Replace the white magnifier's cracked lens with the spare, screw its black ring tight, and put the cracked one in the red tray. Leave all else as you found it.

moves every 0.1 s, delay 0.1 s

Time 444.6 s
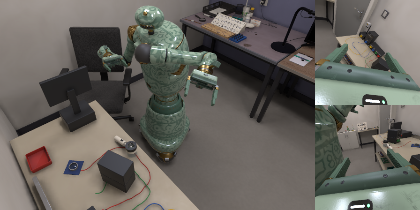C543 R437703557555507417417492444110e437746649 L542652423473529408406472519110e485629478

hold
B501503501
B502509502
L501500499 B504518503
B506528505
L501501498 B509537508
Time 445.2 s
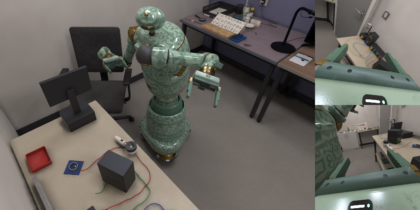C543 R439703552556507417418492444110e438746645 L545652418474529408406472518110e487629474

R501499499 B510544509
B512551510
B513557512
B514563513
B514566513
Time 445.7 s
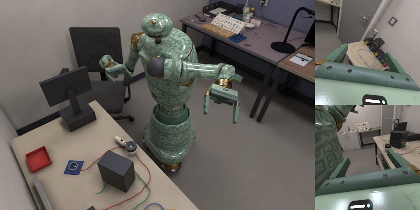C543 R450703523559507420420492440110e445746619 L560652393477529407405472514110e499629449

B515568514
B515569514
B515569514
R501500500 B515566513
B514562513
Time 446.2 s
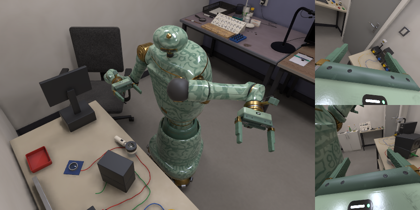C543 R466703484563507423423492436110e456746580 L583652360482529406405472509110e519629413

B513558512
B512553511
B511546510
B509538508
B507530506
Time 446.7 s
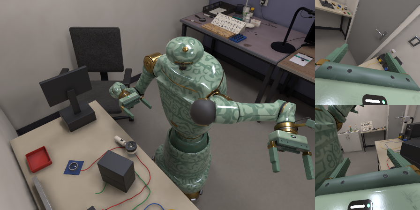C543 R480703454566507426426492433110e467746548 L602653335486530406404471505110e537629384

B505522504
B503512503
hold
hold
hold
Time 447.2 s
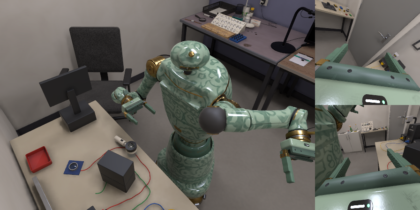C543 R484703446567507426427492432110e471746538 L608652329487529405404472504110e543629375

hold
hold
hold
hold
hold
R497500500501500501460 L502500501504498497500
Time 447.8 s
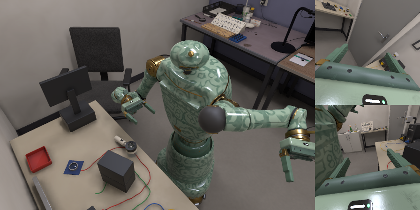C543 R484703447567507426427492432110e471746538 L608652329487529405404472504110e543629375

R493501500501500501460 L504500503508496493500
R490503500502500502460 L505498507516491487500
R488505500503500503478 L507496511522485481500
R485508500504500504500 L504490515525480476500
R483511500505500504500 L499485518525476473500
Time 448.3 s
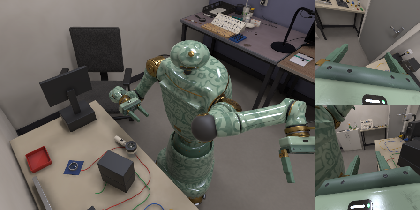C543 R480704447567512427427492432048e467744538 L610652332506550413401490487110e536640372

R482513500506500505500 L491479521522473471500
R481515500506500506500 L484475524518471469500e484565496
R481516500507500507500 L475471526514471468500e490565498
R481517501507500508500 L467469528510470466500
R482517501508500508500 L458469531505471465500
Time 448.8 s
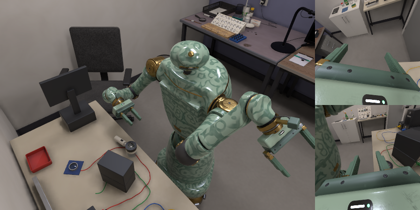C543 R471711447565526429428492431048e458738541 L604640343571554454429550450110e526671370

R482517501508500507500 L450471533501472465500
R482518501508500507500 L442474536498473466500e509548505
R482518501508500508500 L436478538495475467500e511541504
R483517501507500508500 L434485539493477469500e511535505
R483518501507500507500 L433491540492479471500e511529505
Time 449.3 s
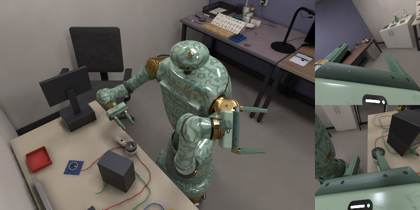C543 R461721447561545434429493430048e450731543 L576626361600497500502573432110e528698373

R483517501507500507500 L434498542490480473500e511524504
R483516501507500507500 L435504543489481475500e510520503
R484515501506500506500 L436510543488482477500e509516503
R485514501505500505500 L436515545486483479500e508513502
R488511500503501504500 L439521547485484481500e507509501
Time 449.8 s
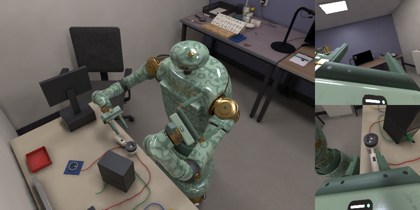C543 R451730447555559441430493429048e444726543 L540626384581455537556545431110e533711375

R490509500503500503500 L441526548483483483500
R492507500 L445532548482483486500
R493505500 L448537547481484488468
R495504501 L450542548479485491500
R496503501 L454546547478485493500e501495495
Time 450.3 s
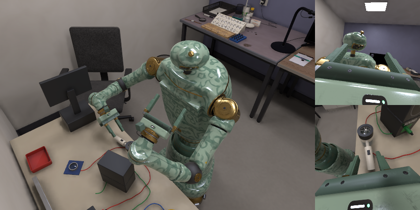C543 R446735447552564444431493428048e442724542 L510640409552451570582505443105e535715376

R497502500 L458552546476486497500e501492493
R498502500 L462556543474487501500
R499501500 L465561541471488505500
R499501500 L468566538468490509500
R499500500 L472570531465493514500
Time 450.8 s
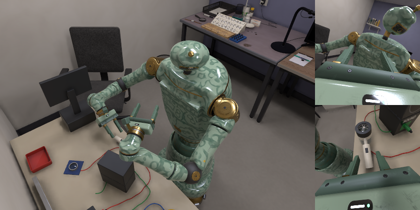C543 R444737448552564444431493428048e442724542 L487669433530487594593482468078e534712375

L475571524463497519500
L478568514462503523500
R500500500 L481563504462508526500
R499500500 L484555495463513526500
L486546488465516525500
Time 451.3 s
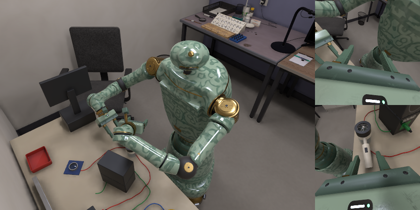C543 R444737447552564444431493428048e442724542 L474705444521555581597500475078e527698373

L487537483466520524500
L488530479467524522500
L488521476469525518500
L489515477472524514500
L492508481478519510500
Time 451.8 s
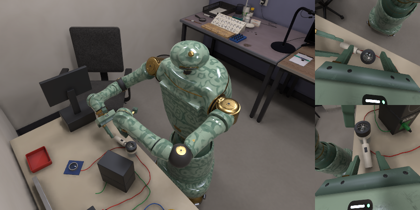C543 R443737447552564444431493428048e442724542 L467725435509596527576511435078e520679376

L495504487485513506500
R500500500 L497501492491508504500
L499501497495505502500
L500501498
L500501499
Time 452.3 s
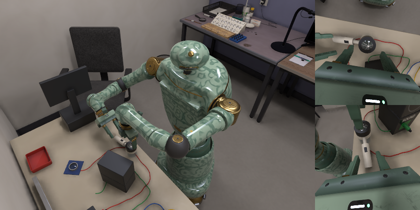C543 R443737447552564444431493428048e442724542 L464728428500600500557500418078e517671379

L500501500
hold
hold
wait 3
R501499501
L501499500
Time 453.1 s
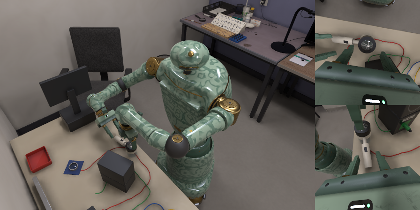C543 R443737447552564444431493428048e442724542 L464728428500600500557500418078e517671379

hold
R501499500
hold
R501500500 L501500501
R503506500500502500500 L501505503
R506512499 L502510504
R506515498500502500500 L502514503
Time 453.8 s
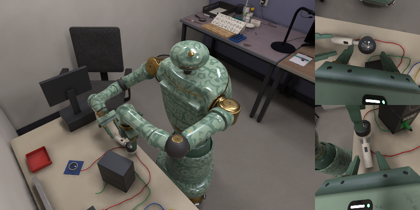C543 R444739447551564443429493430048e443724542 L464730429500600500557500418078e517671379

R505515497500502500500e509510500 L501515501e500513500
R505516497 L501515501
R504515497 L501513501
R503512497 L501509500
R502508498 L500506500
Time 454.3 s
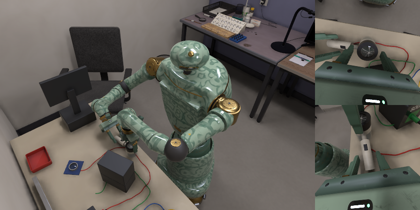C543 R446747446550564442428493431048e447728542 L465738429500600500557500418078e517677379

R501505499 L500504500
R501503500
hold
L501500500
hold
hold
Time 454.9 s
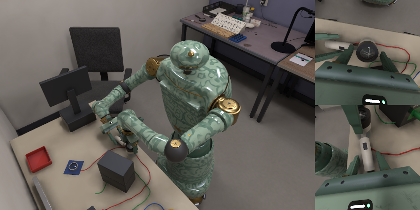C543 R447749445550564442428493431048e448729542 L465739429500600500557500418078e517678379

R500500500500500500460 L500499501500500500460
R500500500500500500460 L500499501500500500460
R501499500500500500460 L500500500500500500460
R501499500500500500490 L500500500500500500490
R501499500500500500490 L500500500500497500490
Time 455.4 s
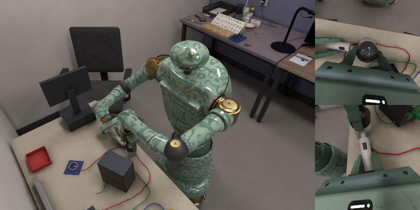C543 R447749445550564442428494431027e448729542 L464739429500600500557500418058e517678379

R501499500500500500490 L500500500500478500490
L501500500499458501500
L501500500499447501500e501515500
L500500500499443500500
R500499501500500500500 L500500500499443500500
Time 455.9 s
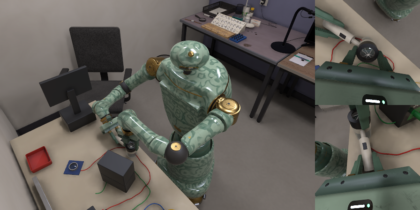C543 R447749445550564442428493431027e448729542 L465739429500600500594500466058e517682379

L500500501499444500500e501516503
R501499500 L501500500499443500500
R501499500 L501500500499443500500
L501500500499444500500
L500500501499444499500e499503502
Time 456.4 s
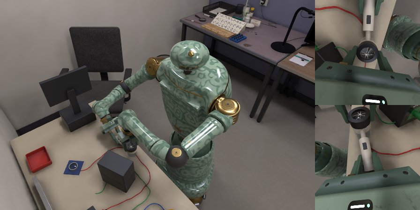C543 R447749445550564442428493431027e448729542 L464739429500600501576500565058e518690380

L500500500499444499500e499499501
L501500500499443500500e499499501
L501500500499443500500e499499501
L501500500499444499500e498498501
L501500501499444499500e498499502
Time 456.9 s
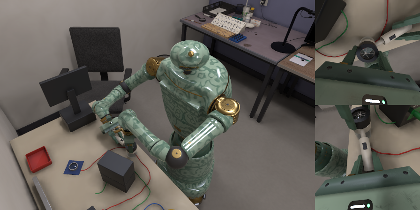C543 R447749445550564442428493431027e448729542 L464739429499600501483499598058e518691380

L501500501499443499500e498499502
L501500501499444499500e498498502
L501500500499443499500e498498501
L501500500499443499500e498499502
L501500500499446499500e498499502
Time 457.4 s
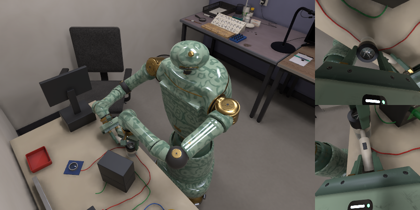C543 R447749445550564442428494431027e448729542 L464739429499600501406499534058e518691380

L501500501499460499500
L500500501500476499516e498499502
L500500500500489499500
hold
hold
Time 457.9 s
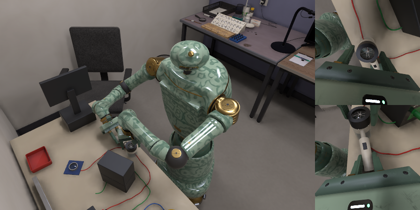C543 R447749445550565442428493431027e447729542 L464739429499600500402500482074e518691380

L501499501500504500500
L501499501500521500500
L501499500500541500500
L500499500500553500500
L500499500500555500500
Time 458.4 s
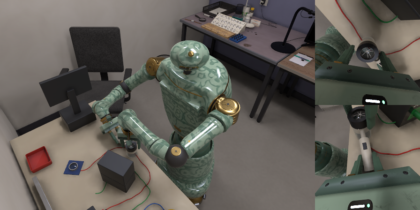C543 R447749445550564442428493431027e448729542 L464739429500600500403500523074e518688380

L500499500501556499500
L501499500501557499500
L501499500501556500500
L500499500500556501500
L500500500500556500500e499490500
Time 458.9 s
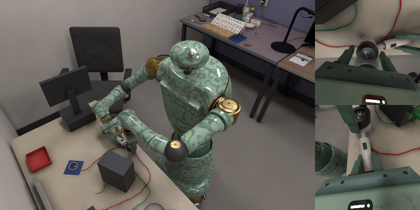C543 R447749445550564442428493431027e448729542 L464739429500600500471500596074e517680379

L501499501501556500500
L501499500501557500500
L500499500500557500500
L500499500500557500500
L500499500501556500500
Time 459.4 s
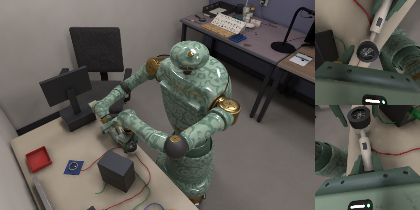C543 R447749445550565442428493431027e447729542 L464739429500600500568500573074e516673380

L501499500501556500500
L501500500500556500500
L501500501500557500500
L500499501501557500500
L500499500501557500500
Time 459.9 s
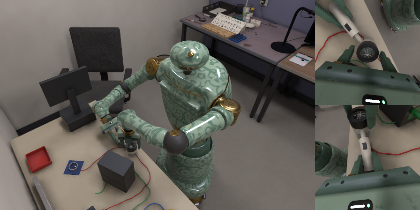C543 R447749445550564442428493431027e447729542 L464739429500600500597500477074e516667381

L500499500500553500500
L501499500500540500500
L501499500500525500500e500500500
L501499500500511500500
hold
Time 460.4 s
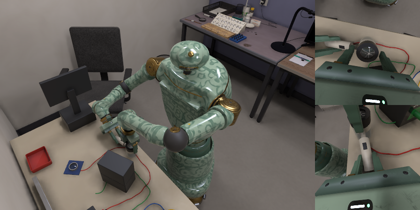C543 R447749445550564442428493431027e447729542 L465739429500600500558500419074e516664381

hold
L500500500500500500460
L500500500500500500460
L501500500500500500460
L501500500500500500490
L501500500500496500490
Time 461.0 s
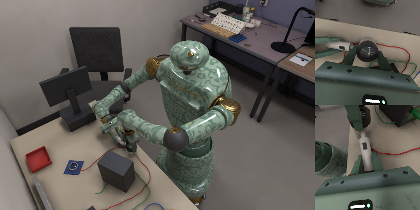C543 R447749445550564442428493431027e447729542 L464739429500600500557500418058e516664381

L501500500500478500490
L501500501499459500500
L500500501499448500500
L500500501500445500500
L500500500500443500500
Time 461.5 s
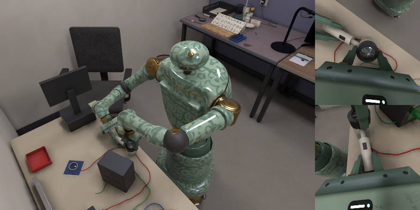C543 R447749445550564442428493431027e447729542 L464739429500600500590500456058e516666381

L501500500500443500500
L501500500499443500500e501512498
L501500501499444500500
L500500501500444500500
L500500501500443500500
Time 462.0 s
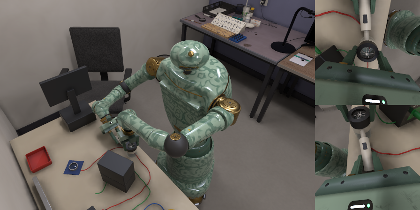C543 R447749445550564442428493431027e448729542 L465739429500600500583500556058e517671380

L500500500500443500500
L500500500499443500500
L500500500499444500500
L500500500499443500500e501516500
L500500500499443500500
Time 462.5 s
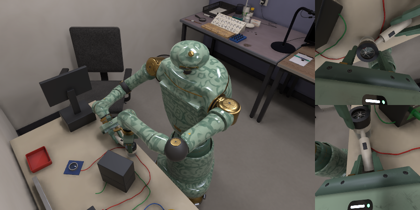C543 R447749445550564442428493431027e448729542 L464739429500600501493499600058e517677379

L500500500499443500500
L500500500499444500500
L501500500499443499500
L501500500499443499500
L501500500499446499500
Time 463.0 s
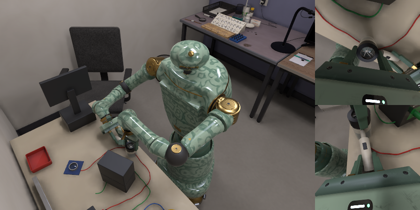C543 R447749445550564442428494431027e448729542 L464739429499600501410499544058e518685379

L500500500499460499500
L501500500499476499516
L501500500500489499500
L501500501
hold
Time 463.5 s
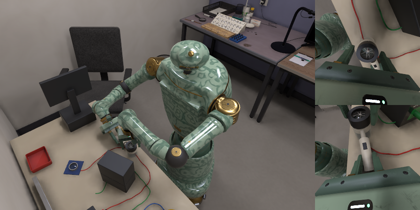C543 R447749445550564442428493431027e448729542 L464739429500600500402500483074e518689380

L501499501499504500500
L501499500500522500500e499497500
L500500500500541500500
L500500500500552500500
L500499500501555500500
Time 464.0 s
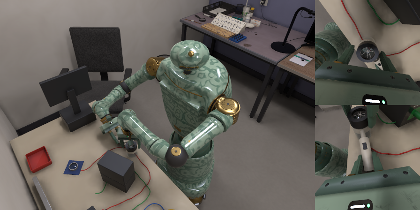C543 R447749445550564442428493431027e448729542 L464739429500600500401500513074e518688380

L501499500501556500500
L501499500501557500500
L500499500500557500500
L500499500500557500500
L500499500501556500500
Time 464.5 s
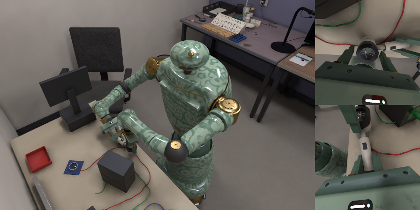C543 R447749445550564442428493431027e448729542 L464739429500600500462500592074e517679379

L501499501501556500500e500491500
L501499501501556500500
L501499500500556500500
L500499500500556500500
L500500500501557500500
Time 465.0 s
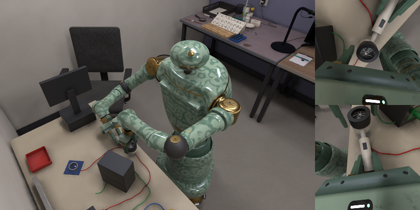C543 R447749445550564442428493431027e448729542 L464739429500600500560500580074e517673380

L500499500501556500500
L500499500501556500500
L501499501500556500500
L501499500500556500500
L501499500500556500500
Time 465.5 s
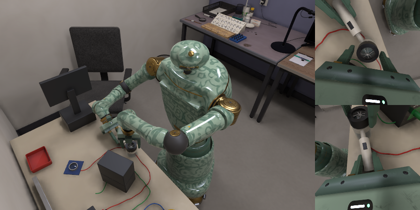C543 R447749445550564442428493431027e448729542 L464739429500600500599500488074e516667381

L500499500501553500500e500495501
L501500500500540500500
L500500500500525500500
L500499501500512500500
hold
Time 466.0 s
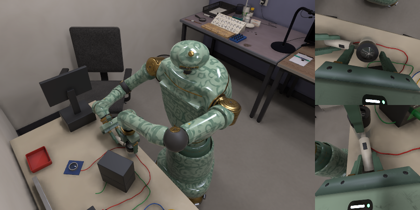C543 R447749445550564442428493431027e448729542 L464739429500600500560500420074e516664382

hold
L501499500500499500460
L501499500500500500460
L501500500500500500460
L500500500500500500490
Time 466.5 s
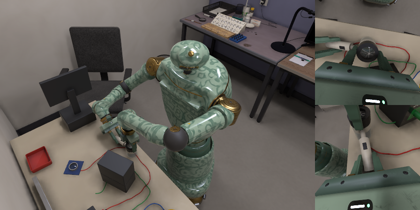C543 R447749445550564442428493431027e448729542 L464739429500600500557500418059e516663382

L500500500500496500490
L500500500500477500490
L501500500500456500500
L501500500500445500500
L501500500499444500500e500510498
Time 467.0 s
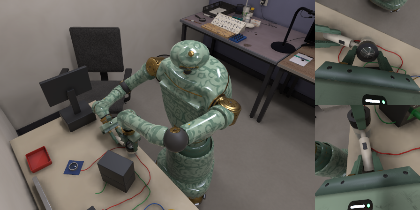C543 R447749445550564442428493431027e448729542 L464739429500600500581500441059e516665381

L500500501499444500500
L500500501500444500500
L500500501500444500500
L501500500499444500500
L501500500499443500500
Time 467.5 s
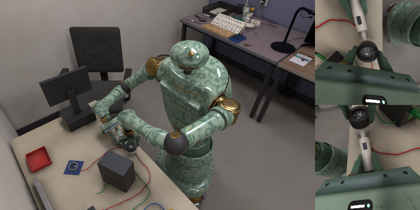C543 R447749445550564442428493431027e448729542 L464739429500600500592500539059e516669380

L500500500500443500500e501514498
L500500501500444500500
L500500501499444500500
L500500501499444500500
L500500500499444500500
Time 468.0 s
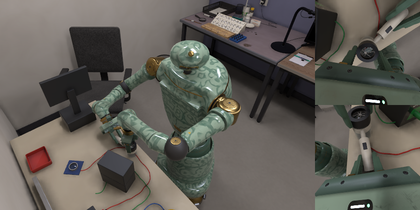C543 R447749445550564442428493431027e448729542 L464738429500600500512500599059e517676379

L501500500499444500500
L501500500499443500500e500516501
L501500500499444499500
L500500500499444499500
L500500500499444499500
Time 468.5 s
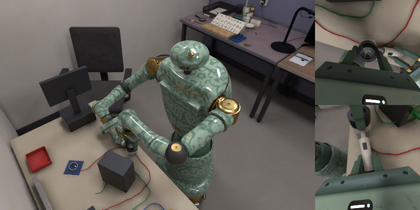C543 R447749445550564442428493431027e448729542 L464738429500600501421499561059e518683379

L501500501499446499500
L501500500499457499500
L501500500499469499500
L500499501499484500500
L500498501500495500500
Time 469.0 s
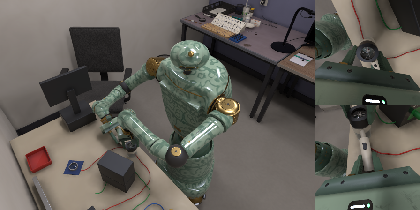C543 R447749445550564442428493431027e448729542 L464738429500600500402500480059e518689380

hold
L501498500
hold
hold
L500494500
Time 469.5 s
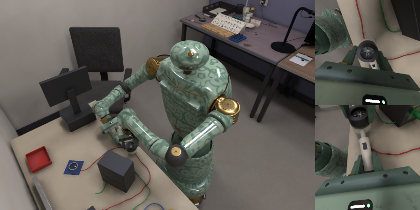C543 R447749445550564442428493431027e448729542 L464738429500600500403500475059e518689380

R500499500500500500529 L501488499
L506482495499500502500
L512480487498500505500
L522482475497500509500e527496472
L530485465495500512500e540499464
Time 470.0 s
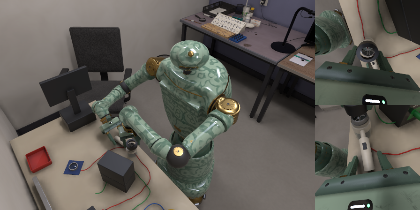C543 R447749445550564442428493431056e447729542 L467731426496600499403496475059e520685376

L535488460494500515500
R501498501 L536491460494500516500
R499489503 L535493461494500514500
R498478504502502501500 L532495464495500512500
R503467497507506503500 L525497473497500508500
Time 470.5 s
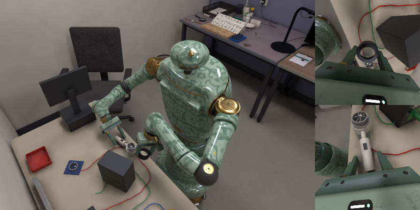C543 R447747446550564442428493431056e447728542 L484725406470595489408468477059e547685357

R512462488511510504500e483490479 L517499483498500505500
R521467478514513506500e482492464 L508500492
R528476472515515507500e483490451 L502500497
R530484470514514507500e486489447
R528492473511512506500
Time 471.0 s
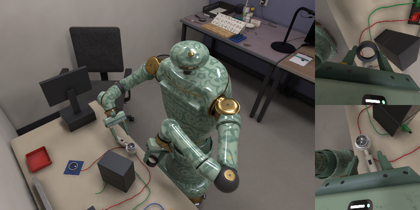C543 R454731437533579449416499445056e438723529 L491725397462591486411460478059e561686353

R521499480507509504500e494490465
R514503487504505502500e495491481
R508504494502503501500e497493493
R504504498e498496499
R502503500e497497502
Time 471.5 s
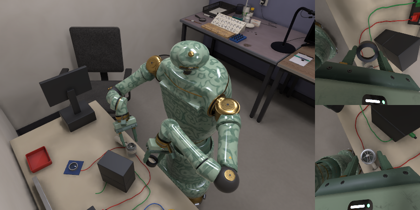C543 R464731428521587456409500458056e435718513 L491725397462591486411460478059e561686353

Re497497503
R500500500
R501500501
hold
R500500500
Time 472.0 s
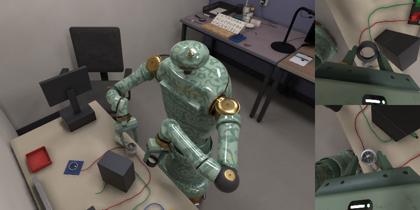C543 R464732427520587455409500458056e434717514 L491725397462591486411460478059e561686353

hold
hold
R500504500
R501509499
R501509499
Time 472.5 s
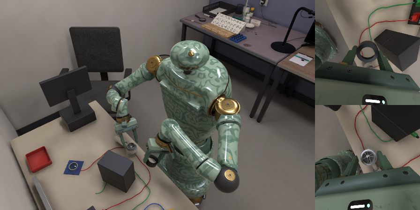C543 R464733427520587455409500458056e434717514 L491725397462591486411460478059e561686353

R501507499
R500505499
R500503500
hold
hold
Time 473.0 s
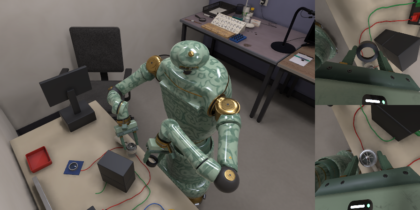C543 R464737427521587455409500458056e435719515 L491725397462591486411460478059e561686353

R501499500500500500483
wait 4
R500500500500500500495
hold
hold
R499494501
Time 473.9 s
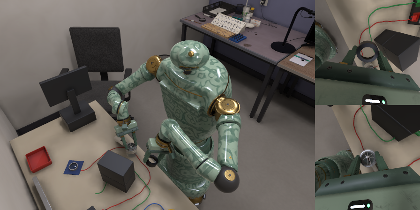C543 R464736427521587455409500458043e435719514 L491725397462591486411460478059e561686353

R496488501500502500500
R482486503501506500500
R466489505501511500500
R452497506501516501500
R445505507501520501500
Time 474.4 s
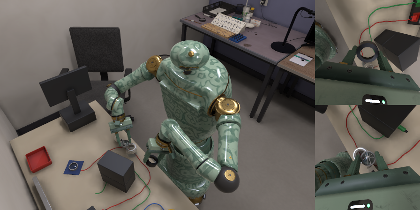C543 R454731428515587454405501469043e433715516 L491725397462591486411460478059e561686353

R444512507501522501500e497495521
R444517507501523501500
R446521507500523501500
R450524507498521501500e502502515
R459525506498516501500e502502513
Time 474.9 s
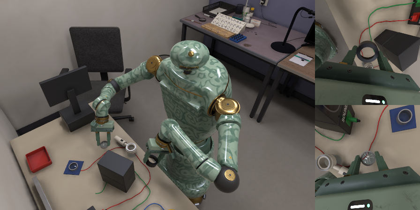C543 R425740432496588453400500509043e432714526 L491725397462591486411460478059e561686353

R471522505499511501500
R485517502499507501500
R494512501
R499507500
R501504500
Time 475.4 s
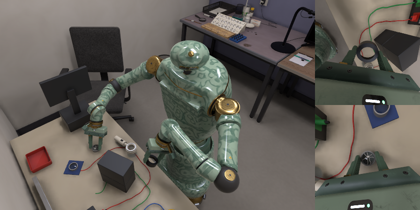C543 R413749434488587452403500524043e434716530 L491725397462591486411460478059e561686353

hold
hold
R501501501500500499515
hold
hold
hold
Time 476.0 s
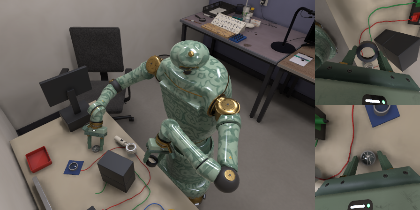C543 R414750434489587452403501524058e434717530 L491725397462591486411460478059e561686353

R499494500
R498484499
R490479491500502501500
R479480477501503501500
R470485466501504500500e489482461
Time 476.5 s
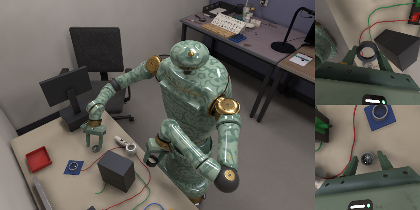C543 R412745432488587452403500525058e433714528 L491725398462591486411460478059e561686353

R467491461500506500500e491478458
R467496462499506500500e495481458
R470499464499505501500
R477503471500504501500
R485505481e503491477
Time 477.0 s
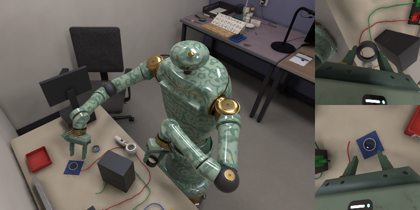C543 R395741414485587454406501533058e429705506 L491725397462591486411460478059e561686353

R492505490e501493488
R496504495499501501500e501497495
R499504498
R500502499
hold
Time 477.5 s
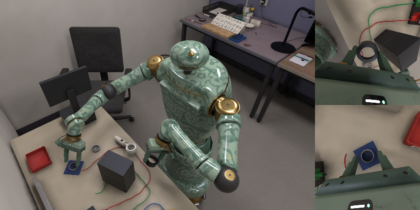C543 R390744408483587454406500535058e430702498 L491725397462591486411460478059e561686353

hold
R501500501
hold
hold
hold
R501504497
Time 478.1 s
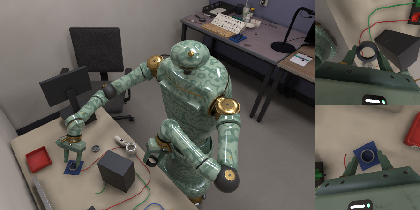C543 R390744408482587454406500535058e430703499 L491725397462591486411460478059e561686353

R501508495
R501509496
R500507499
R500505500
R500503500
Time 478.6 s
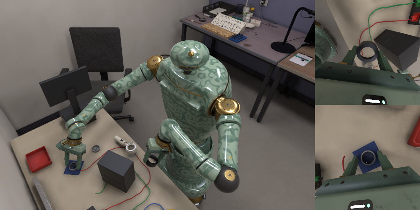C543 R391748406483587454406500535058e431704497 L491725397462591486411460478059e561686353

hold
hold
R500499500500500500481
hold
hold
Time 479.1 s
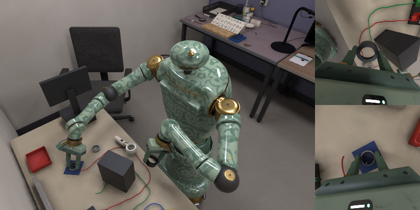C543 R390749406483587454406500535043e432704496 L491725397462591486411460478059e561686353

hold
R501499500500500500496
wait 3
R502492501500499500500
R506483503500498500500
R518474508501495500500
R532470514501492500500
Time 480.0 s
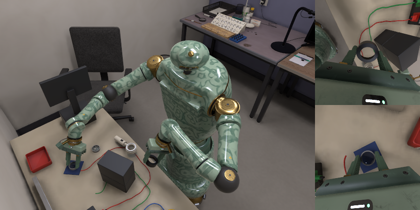C543 R392745406483587454406500534043e431703497 L491725397462591486411460478059e561686353

R543473518501488499500
R550478521501486499500
R553484522501485499500
R556488523501484499500
R557491524501484498500e499503520
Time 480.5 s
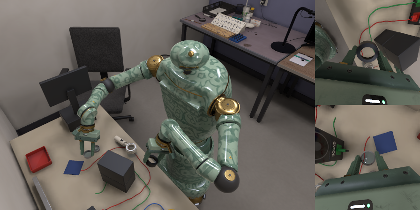C543 R414733415492588452401499514043e426700511 L491725397462591487411460478059e561686353

R557493524501484498500e500505518
R556495523500484499500
R556498523500484499500
R554500523500486499500
R550501521499488499500
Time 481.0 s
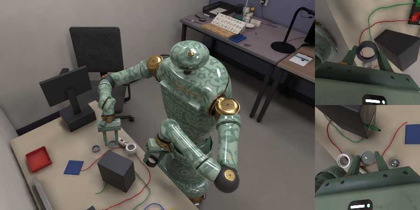C543 R443730427506588452401499486043e426702521 L491725397462591486411460478059e561686353

R539502516499492499500
R527503511500495499500
R517503506500497499500
R509502503
R504502501
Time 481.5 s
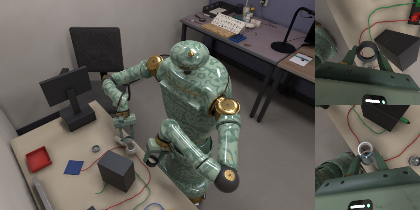C543 R461731434513587453404500473043e427704523 L491725397462591486411460478059e561686353

R502502500
R501501500
hold
R500500501
hold
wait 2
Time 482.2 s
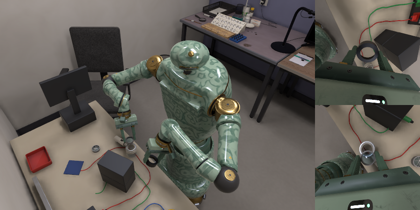C543 R462732434514587453404500472043e428705524 L491725397462591486411460478059e561686353

R503501492
R505502484
R506503483
R504505487
R503506493
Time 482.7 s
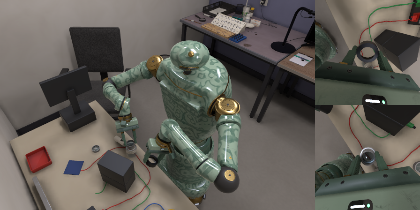C543 R464734428514587453404500472043e428706518 L491725397462591486411460478059e561686353

R501506498
R501504500
R500503500
R501503500
hold
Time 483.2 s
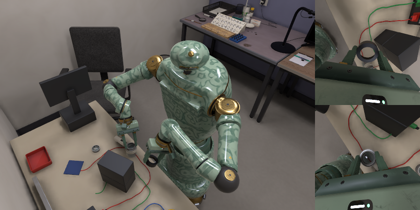C543 R464736427514587453404500472043e429708517 L491725397462591486411460478059e561686353

R500501501
hold
hold
hold
R501501500500500500511
hold
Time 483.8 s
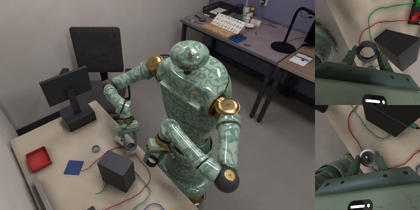C543 R464737427513587452404500472043e429708517 L491725397462591486411460478059e561686353

hold
hold
R500495501
R499489503
R493485509498496499500
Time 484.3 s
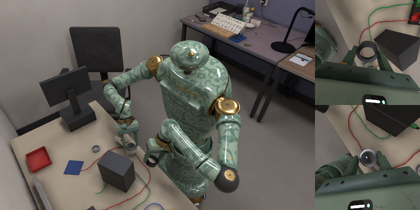C543 R464736427514587453404500472054e429708517 L491725397462591486411460478059e561686353

R484486518494489497500
R475494527490483495500
R470504532486478493500
R469510531484477493500e513502556
R473513527485481494500
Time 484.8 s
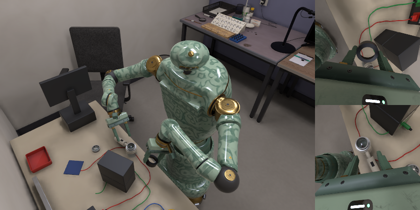C543 R453733439534577446415500447054e429706537 L491725397462591486411460478059e561686353

R479513521487486496494
R486511514491491498500
R492508509495494499500
R497505505
R499503502499499500500
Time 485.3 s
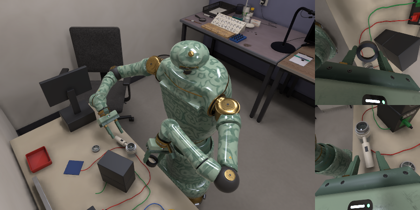C543 R444739448549565442427494432048e434706550 L491725397462591486411460478059e561686353

R500502501
R500501501
R500500501500499500500
R500500501
hold
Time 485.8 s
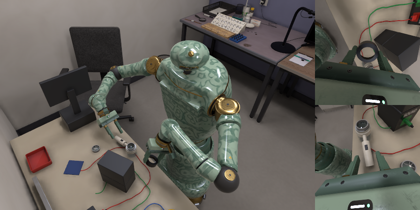C543 R444740449550564442428493431048e435707551 L491725397462591486411460478059e561686353

hold
hold
R503505496 L493500509501500498500
R506511493 L484501519502500494500
R506515494 L475503529504500488500
R505516496 L469504535506500484500
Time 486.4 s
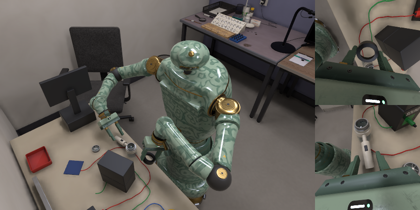C543 R445743447550564442428493431048e435708549 L487725403468594488409466478059e554686355

R504514497 L467505539507500482500
R502510498 L467507540507500483500
R501506499 L469508537505500486500
R501503499500501500460 L473508532504500491500
R501501500500501500460 L480508523502500496500
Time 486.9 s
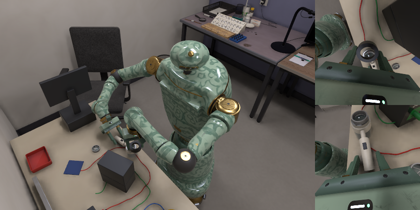C543 R446749445550564442428493431048e436711548 L470729423498600498403498475059e525684372

R501499500500500500464 L487507515501500499500
L493505508
L497504504
L499503502
hold
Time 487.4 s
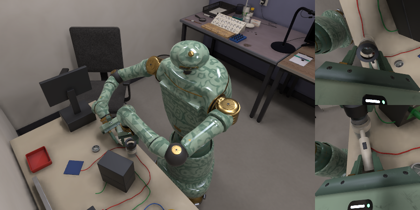C543 R447749445550564442428493431027e436712548 L464732429500600500403500476059e517686380

hold
L500500500
hold
L501500501
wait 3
L501504500
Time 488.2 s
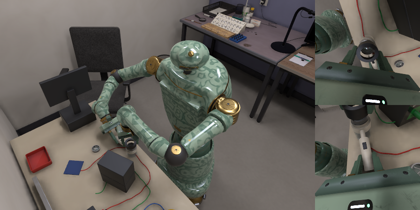C543 R447749445550565442428493431027e436711547 L464733429500600500403500475059e517686380

L501508501
L501509501
L501507501
L501505500
L501504500
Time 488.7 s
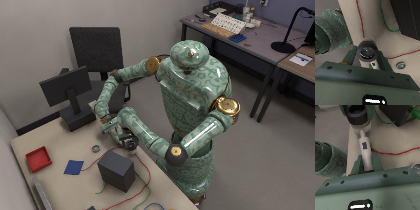C543 R447749445550565442428493431027e436711547 L464736429500600500403500475059e518688380

L500504500500501500500
L500505500500503500500
L501506500500506500500
L500505501500507500500
L501501501500507500500
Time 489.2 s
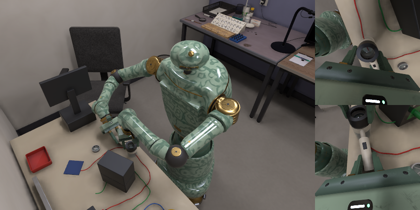C543 R447749445550564442428493431027e436712547 L464738429500600500402500480059e518689380

L500501501500506499500
L501501500500504499500
hold
hold
L501501500500521500500
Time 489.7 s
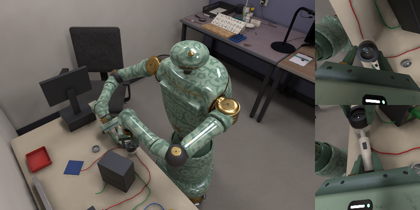C543 R447749445550565442428493431027e436711548 L464738429500600500401500488059e518689380

L501501500500543500500
L501501500500553499500
L500501500500554499500
L500501500500555499500
L500501500500556499500
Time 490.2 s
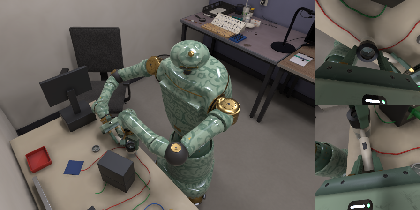C543 R447749445550565442428494431027e436712547 L464738429500600500416500555059e517683379

L501501501500556499500
R501499500 L501501501500556500500e499491501
L500501501500556500500
L500501500500556500500
L500501501500555500500
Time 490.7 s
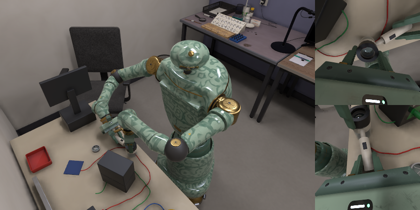C543 R446749445550565442428493431027e436711548 L465739429500600500503500600059e517676379

L500501501500555500500
L500501501501556499500
L500501501501556499500
L501501501500556500500
L501501501500556500500
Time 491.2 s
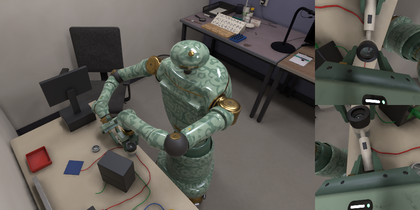C543 R447749445550565442428494431027e436711548 L464739429500600500587500550059e516669380

L501500501500556499500
L500500501501556499500e498494503
L501500501500555499500
L501500501500553499500
L501500501500540499500
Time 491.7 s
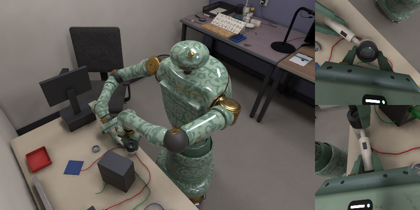C543 R447749445550564442428494431027e436712548 L464739429499600500588501452059e516665381

L501500500500524499516
L501500500500511499500
hold
hold
L500499501499496500500
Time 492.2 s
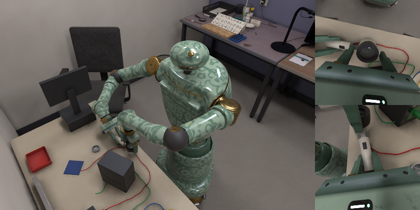C543 R447749445550565442428493431027e436712547 L465739429500600500560500420075e516663382

L500500501499478500500
L500500500500459500500
L501499500500448500500
L501499500500444501500e501511496
L501500500499443500500
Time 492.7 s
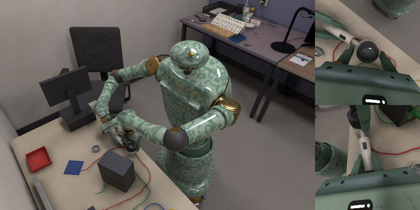C543 R447749445550565442428493431027e436712548 L464739429500600500592500460075e516665381

L500500500499444500500
L500499501499444500500
L501499501500444501500
L501500500500443501500
L501500500500444500500e501514498
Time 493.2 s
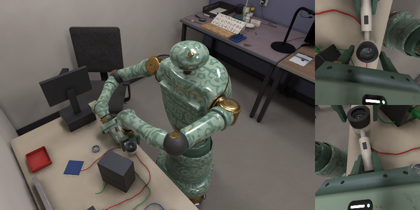C543 R447749445550565442428493431027e436712548 L464739429500600500581500559075e516670380

L500499500499444500500
L500499501499443500500
L501500501499443500500
L501500500500443500500
L501500500500444500500
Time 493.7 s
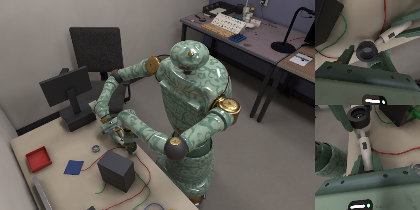C543 R447749445550565442428493431027e436712548 L464739429500600500489500599075e517676379

L500499500499444500500
L500499501499444500500e501516501
L501500501499444500500
L501500500499444500500
L500499500499447501500
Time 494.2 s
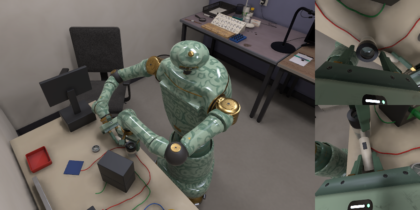C543 R447749445550565442428493431027e436712548 L465739429500600500408500540075e517684379

L500500501500459500500
L501500501500476500500
L501500500500489500500
hold
hold
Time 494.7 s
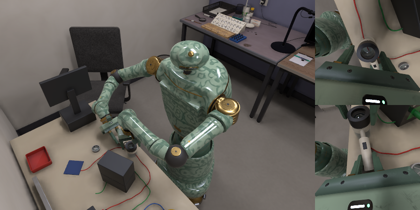C543 R447749445550565442428493431027e436712548 L465739429500600500402500479075e518689380

hold
L500499500499500500460
L500499500500500500460
L501499501500500500460
L501499501500500500490
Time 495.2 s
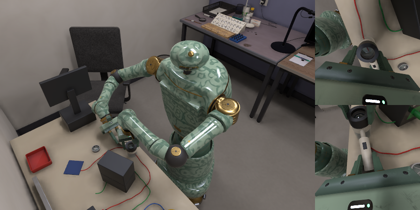C543 R447749445550565442428493431027e436712548 L464739429500600500402500478058e518689380

L501499501500512500490
L500499500500533500490
L500499500501548500500
L501499500501554500500
L501499500500556500500e499488499
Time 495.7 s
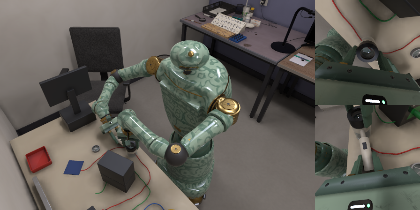C543 R447749445550564442428494431027e436712548 L464739429500600500404500529058e517685380

L500499500500556500500
L500499501501557500500
L500499501501557500500
L500499501501556500500
L500499500501556500500
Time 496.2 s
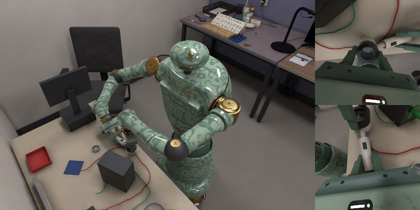C543 R446749445550564442428494431027e436712548 L464739429500600500477500597058e517678379

L500499501501557500500
L501499501501557500500
L501499501501556500500
L500499501501556500500
L500499501500557500500
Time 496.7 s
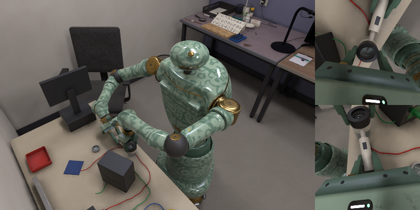C543 R447749445550564442428494431027e436712548 L465739429500600500572500569058e516671380

L500499501500557499500e499493502
L501500501501557499500
L501500501501557499500
L501500501500557499500
L501499501500556499500
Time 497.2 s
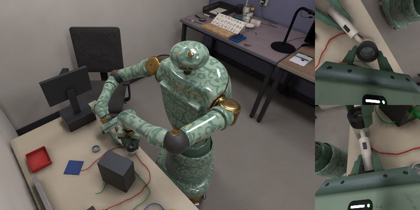C543 R447749445550564442428494431027e436712548 L464739429499600500596501471058e516667381

L501499501500547499500
L501500500500532499500
L501500500500518499516
hold
hold
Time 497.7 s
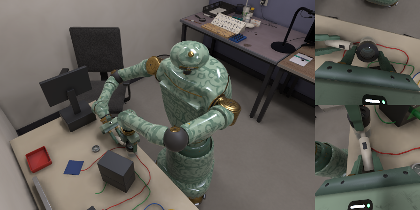C543 R447749445550564442428493431027e436712548 L465739429500600501561501421074e516663382

L500499500
L500499500500489500500
L501499501499468500500
L501500500499452500500
L500499501500445500500
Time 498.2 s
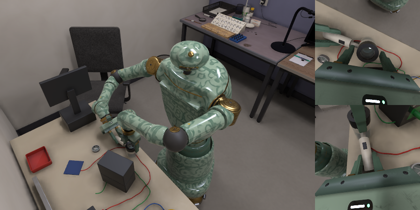C543 R447749445550565442428493431027e436712548 L465739429500600500582500443074e516664382

L500499500500444501500
L501500500499443500500e501512497
L501500500499443500500
L501500500500444500500
L500499500500444501500
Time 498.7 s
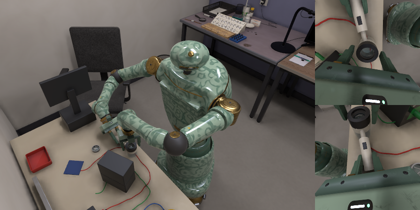C543 R447749445550564442428493431027e436712548 L464739429500600500591500541074e516669381

L501500501499443500500
L500499501499444500500
L500500501499443500500
L501500500500443501500
L501500500500444501500e502515498
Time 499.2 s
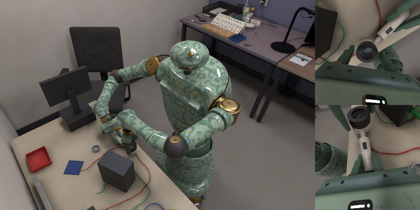C543 R447749445550564442428493431027e436712548 L464739429500600500510500600074e516674380

L501499500499444500500
L501499501499444500500
L500500501500443500500
L500500500500444500500
L501500500499444500500
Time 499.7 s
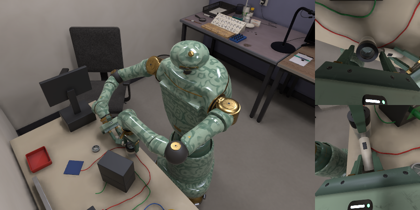C543 R447749445550564442428493431027e436712548 L464739429500600500419500558074e517681379

L501499500499443500500e501517502
L500499501500452500500
L500500500500468500500
L501500500499483500500
hold
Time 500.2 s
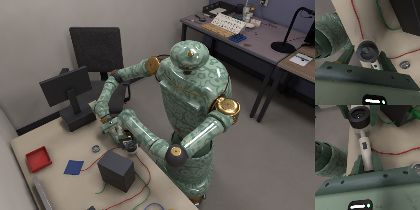C543 R447749445550565442428493431027e436712548 L464739429500600500402500481074e518688380

hold
hold
L500499500500500500460
L500499501500500500460
L501499501500500500460
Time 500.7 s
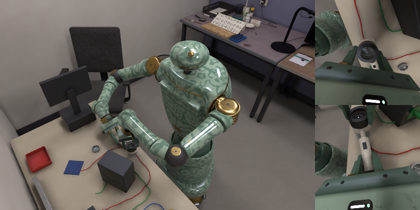C543 R447749445550564442428493431027e436712548 L464739429500600500402500478058e518689380

L501499501500500500490
L501500500500512500490
L500500500501531500490
L500500500501546500500
L500500500501553500500
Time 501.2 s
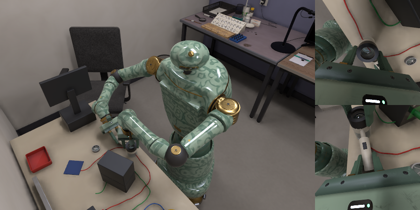C543 R447749445550565442428494431027e436712548 L464739429500600500400500508058e518687380

L501500500500554500500
L501500500500554500500
L500499501500554500500
L500499501500554500500
L500499500501554500500e499490501
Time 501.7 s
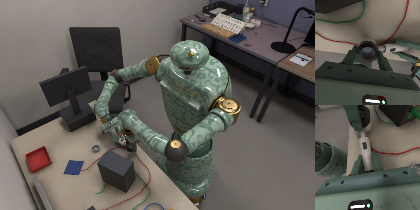C543 R447749445550564442428493431027e436712548 L465739429500600500452500588058e517679379

L500500500501555500500
L500499500500554500500
L500499501500554500500
L500499501501555500500
L500500501501554500500
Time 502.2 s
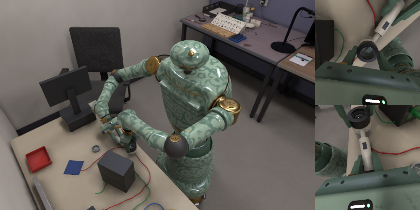C543 R446749445550564442428494431027e436711548 L464739429500600500548500587058e517673380

L500500501500554500500
L500499501500554499500
L501499501501554499500
L501499501501555499500e499494502
L501500501501553500500
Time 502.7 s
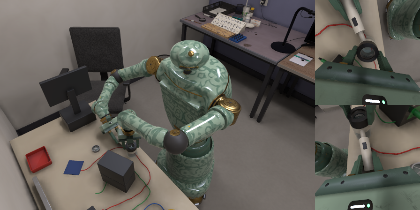C543 R447749445550564442428494431027e436711548 L464739429500600500600500506058e516667381

L500500501501549500500
L500499501500543499500
L501499501500534499500
L501500501500526499500
L501500501500519499500
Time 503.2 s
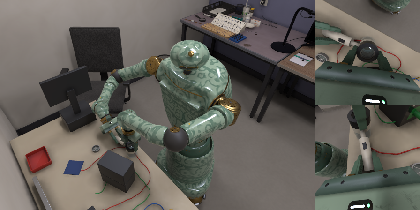C543 R447749445550564442428494431027e436712548 L464739429499600500576500434058e516664382

L501499501500513499500
hold
L501499501500505500500
hold
hold
R500500500500498500529 L501499502500503500522
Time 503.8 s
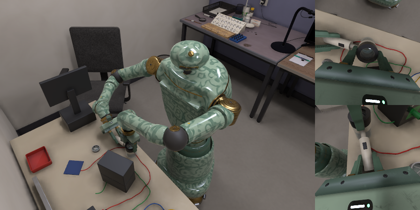C543 R447749445549564441427493432027e436712548 L464739429500600500567500426058e516663382

hold
R501499501
R501499501 L501500500
R499494503 L501495500
R496484505 L501486500
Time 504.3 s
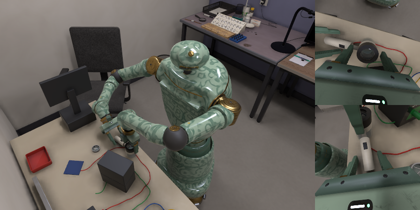C543 R447749445549564441428493431056e436711548 L464739429500600500565500424080e516663382

R489473507504506500500 L504475503501497503500
R481468506511516501500 L511468507502490508500
R475469502515525501500 L517466512503484513500
R471474496516529501500 L522469515505480516500e522490480
R469483491514531501500 L525474517507478517500e522497479
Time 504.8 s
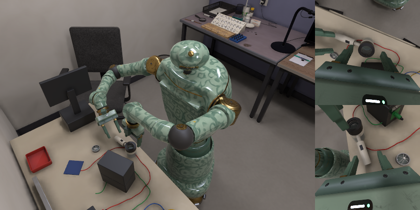C543 R439736447537572441415501448056e433703550 L469726432489599502574510433080e521656378

R468491486512532501500 L527478518509478517500
R469500484510533502500 L527481519510480515500
R469507482509533503500 L527485518509483513500
R472515482507533503500 L523490514507488510500
R476523483504532503500 L517494510505492506500
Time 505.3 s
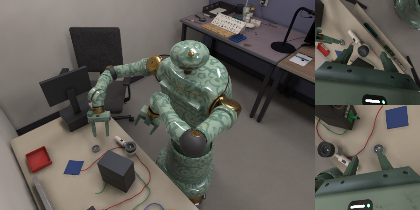C543 R422733441502585447400505505056e429701540 L482715441459591507585541467080e530654370

R483525488502526503500 L510497507503496503500
R491522493501518502500
R497516497501511502500
R500510499500506501500
R500506500
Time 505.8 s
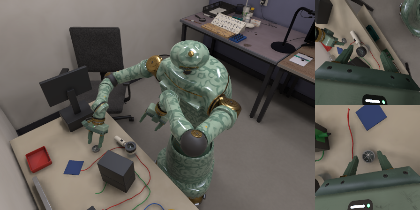C543 R414743435478586455411500545056e429706531 L487713444452588508584548476080e530654370

R500504500
hold
R501501500
hold
R501500501
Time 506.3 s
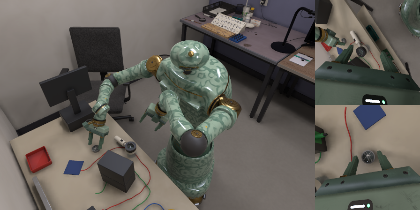C543 R414746435477586455412500547056e429708531 L487713444453588508584548475080e530654370

hold
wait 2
R500504499
R499509498
R499509498
R500507499
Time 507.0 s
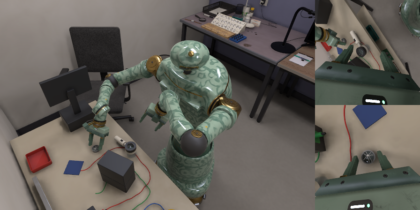C543 R413748434477586455411500546056e430709531 L487713444453588508584548475080e530654370

R501505499
R500503499
R500501500
hold
R500499501500501500483
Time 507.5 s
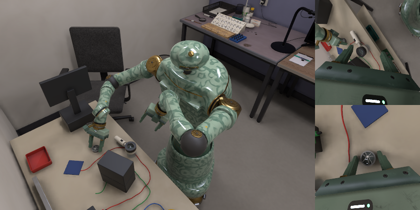C543 R413750434477586455411500546056e430710531 L487713444453588508584548475080e530654370

hold
hold
hold
R501499500
R501499500500499501496
hold
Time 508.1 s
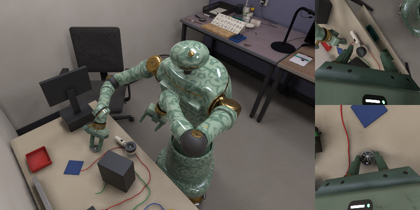C543 R413750434476586455412500547042e430710531 L487713444453588508584548475080e530654370

R500500500500500500500
hold
R500498501
R500494501
R499487503500501500500
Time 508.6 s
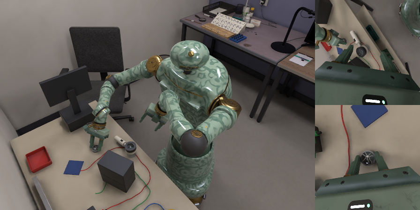C543 R413750434476586455412500547042e430710531 L487713444453588508584548475080e530654370

R496479509500504500500
R492473517500507500500
R486473527501509500500
R483479535501510500500
R481485537500510500500
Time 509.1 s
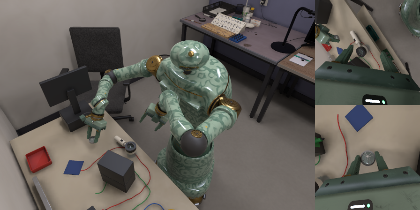C543 R409738443472586458417500556042e429704536 L487713444453588508584548475080e530654370

R484492534500509500500
R488496525500506500500
R492498517500503500500 L501499500
R496499509
hold
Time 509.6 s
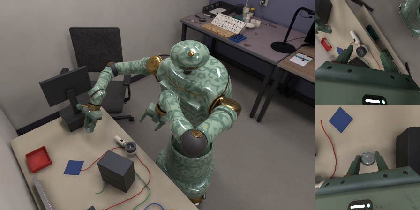C543 R402735457467586461424500565042e430698549 L487713444453588508584548475080e530654370

hold
hold
B501502501
B505506504
B510513508
B515520512
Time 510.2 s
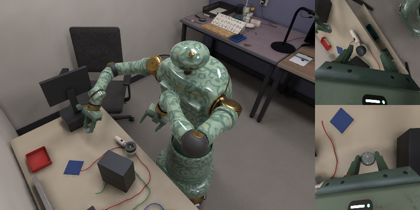C543 R402735454467586461424500565042e430698547 L488713442453588508584548476080e531654368

B518525515
B520527516
B520527516
B519526516
B517523514
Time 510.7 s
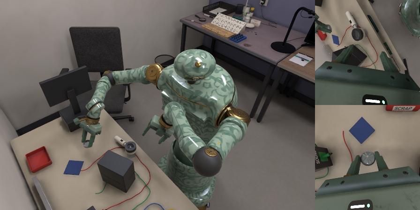C543 R406735428470586460420500560042e429698525 L492713421452588505586548481080e539654351

B513517510
B507510506
hold
hold
hold
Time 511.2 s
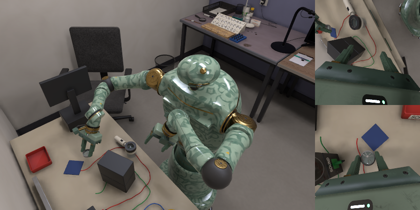C543 R408735416471586459419500558042e429698511 L495713411452588504586548483080e544654341

hold
hold
hold
hold
R488499500500501500500
R474499500500503500500
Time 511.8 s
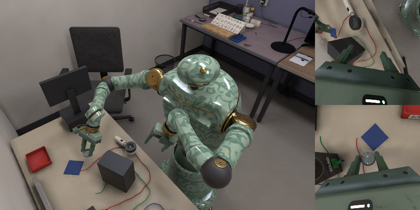C543 R408735417471586459419500558042e429698511 L495713411452588504586548483080e544654341

R460499501500506500500
R451499501500508500500
R446499500500510500500
R445499501501511501500
R445499501500511501500
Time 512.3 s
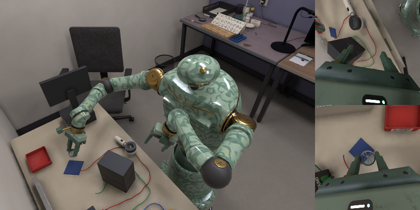C543 R387735417467587462426501567042e427698506 L495713411452588504586548483080e544654341

R445500501500511501500
R446501501500511502500
R447502500500510502500
R456504500500508502500
R466505500500506502500e499491474
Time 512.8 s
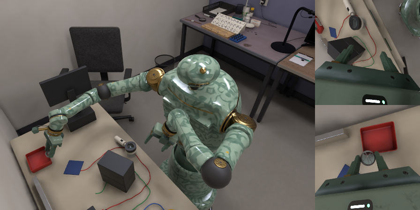C543 R358736418461587470440501580042e425697490 L495713411452588504586548483080e544654341

R479503501500504501500
R487500501500502501500
R493501500
R496501500
hold
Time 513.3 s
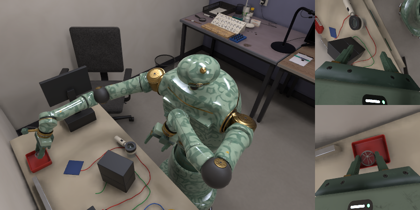C543 R347738418458586472445500583042e425694481 L495713411452588504586548483080e544654341

hold
hold
R498507499
R496515498
R497520498
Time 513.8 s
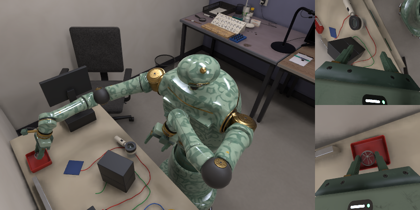C543 R346741418458586472445500583042e425694480 L495713411452588504586548483080e544654341

R499519499
R501515500
R500510501
R500506500
R501504500
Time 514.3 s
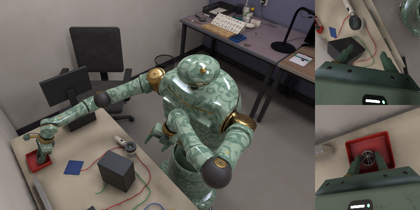C543 R345749418458586472445500583042e426697476 L495713411452588504586548483080e544654341

hold
hold
hold
R500501501500500500511
hold
hold
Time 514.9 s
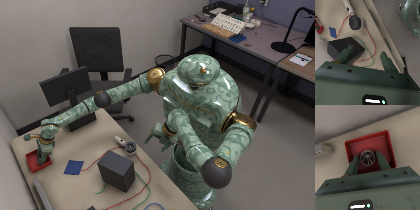C543 R345750418458586472445500583053e426698476 L495713411452588504586548483080e544654341

hold
R502492500
R503481500
R513471501500499500500
R530466501500497500500
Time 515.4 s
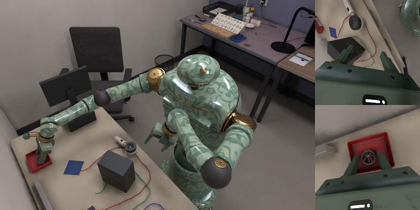C543 R346745417458586472445500583053e426697478 L495713411452588504586548483080e544654341

R543465500500496499500
R546464497500495499500
R543462491500494499500
R536460485500495499500
R521467483500496499500
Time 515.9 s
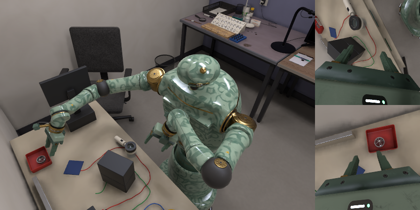C543 R367725415460586469438500579053e424692494 L495713411452588504586548483080e544654341

R503480484500497499500
R493492489
R495497495
hold
hold
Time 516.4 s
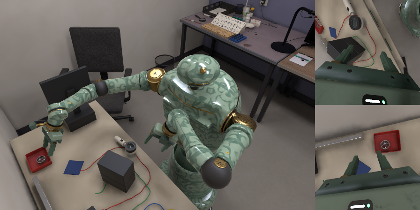C543 R368718409462586467436501577053e423688489 L495713411452588504586548483080e544654341

hold
hold
hold
hold
hold
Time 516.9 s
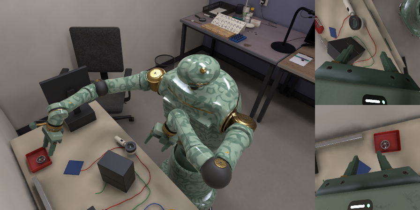C543 R368718409462586467436501577053e423688489 L495713411452588504586548483080e544654341

hold
hold
hold
hold
hold
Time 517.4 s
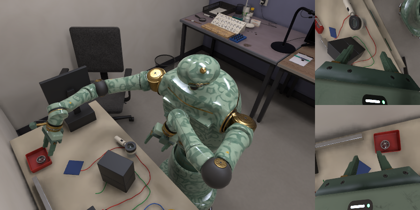C543 R368718409462586467436501577053e423688489 L495713411452588504586548483080e544654341

done
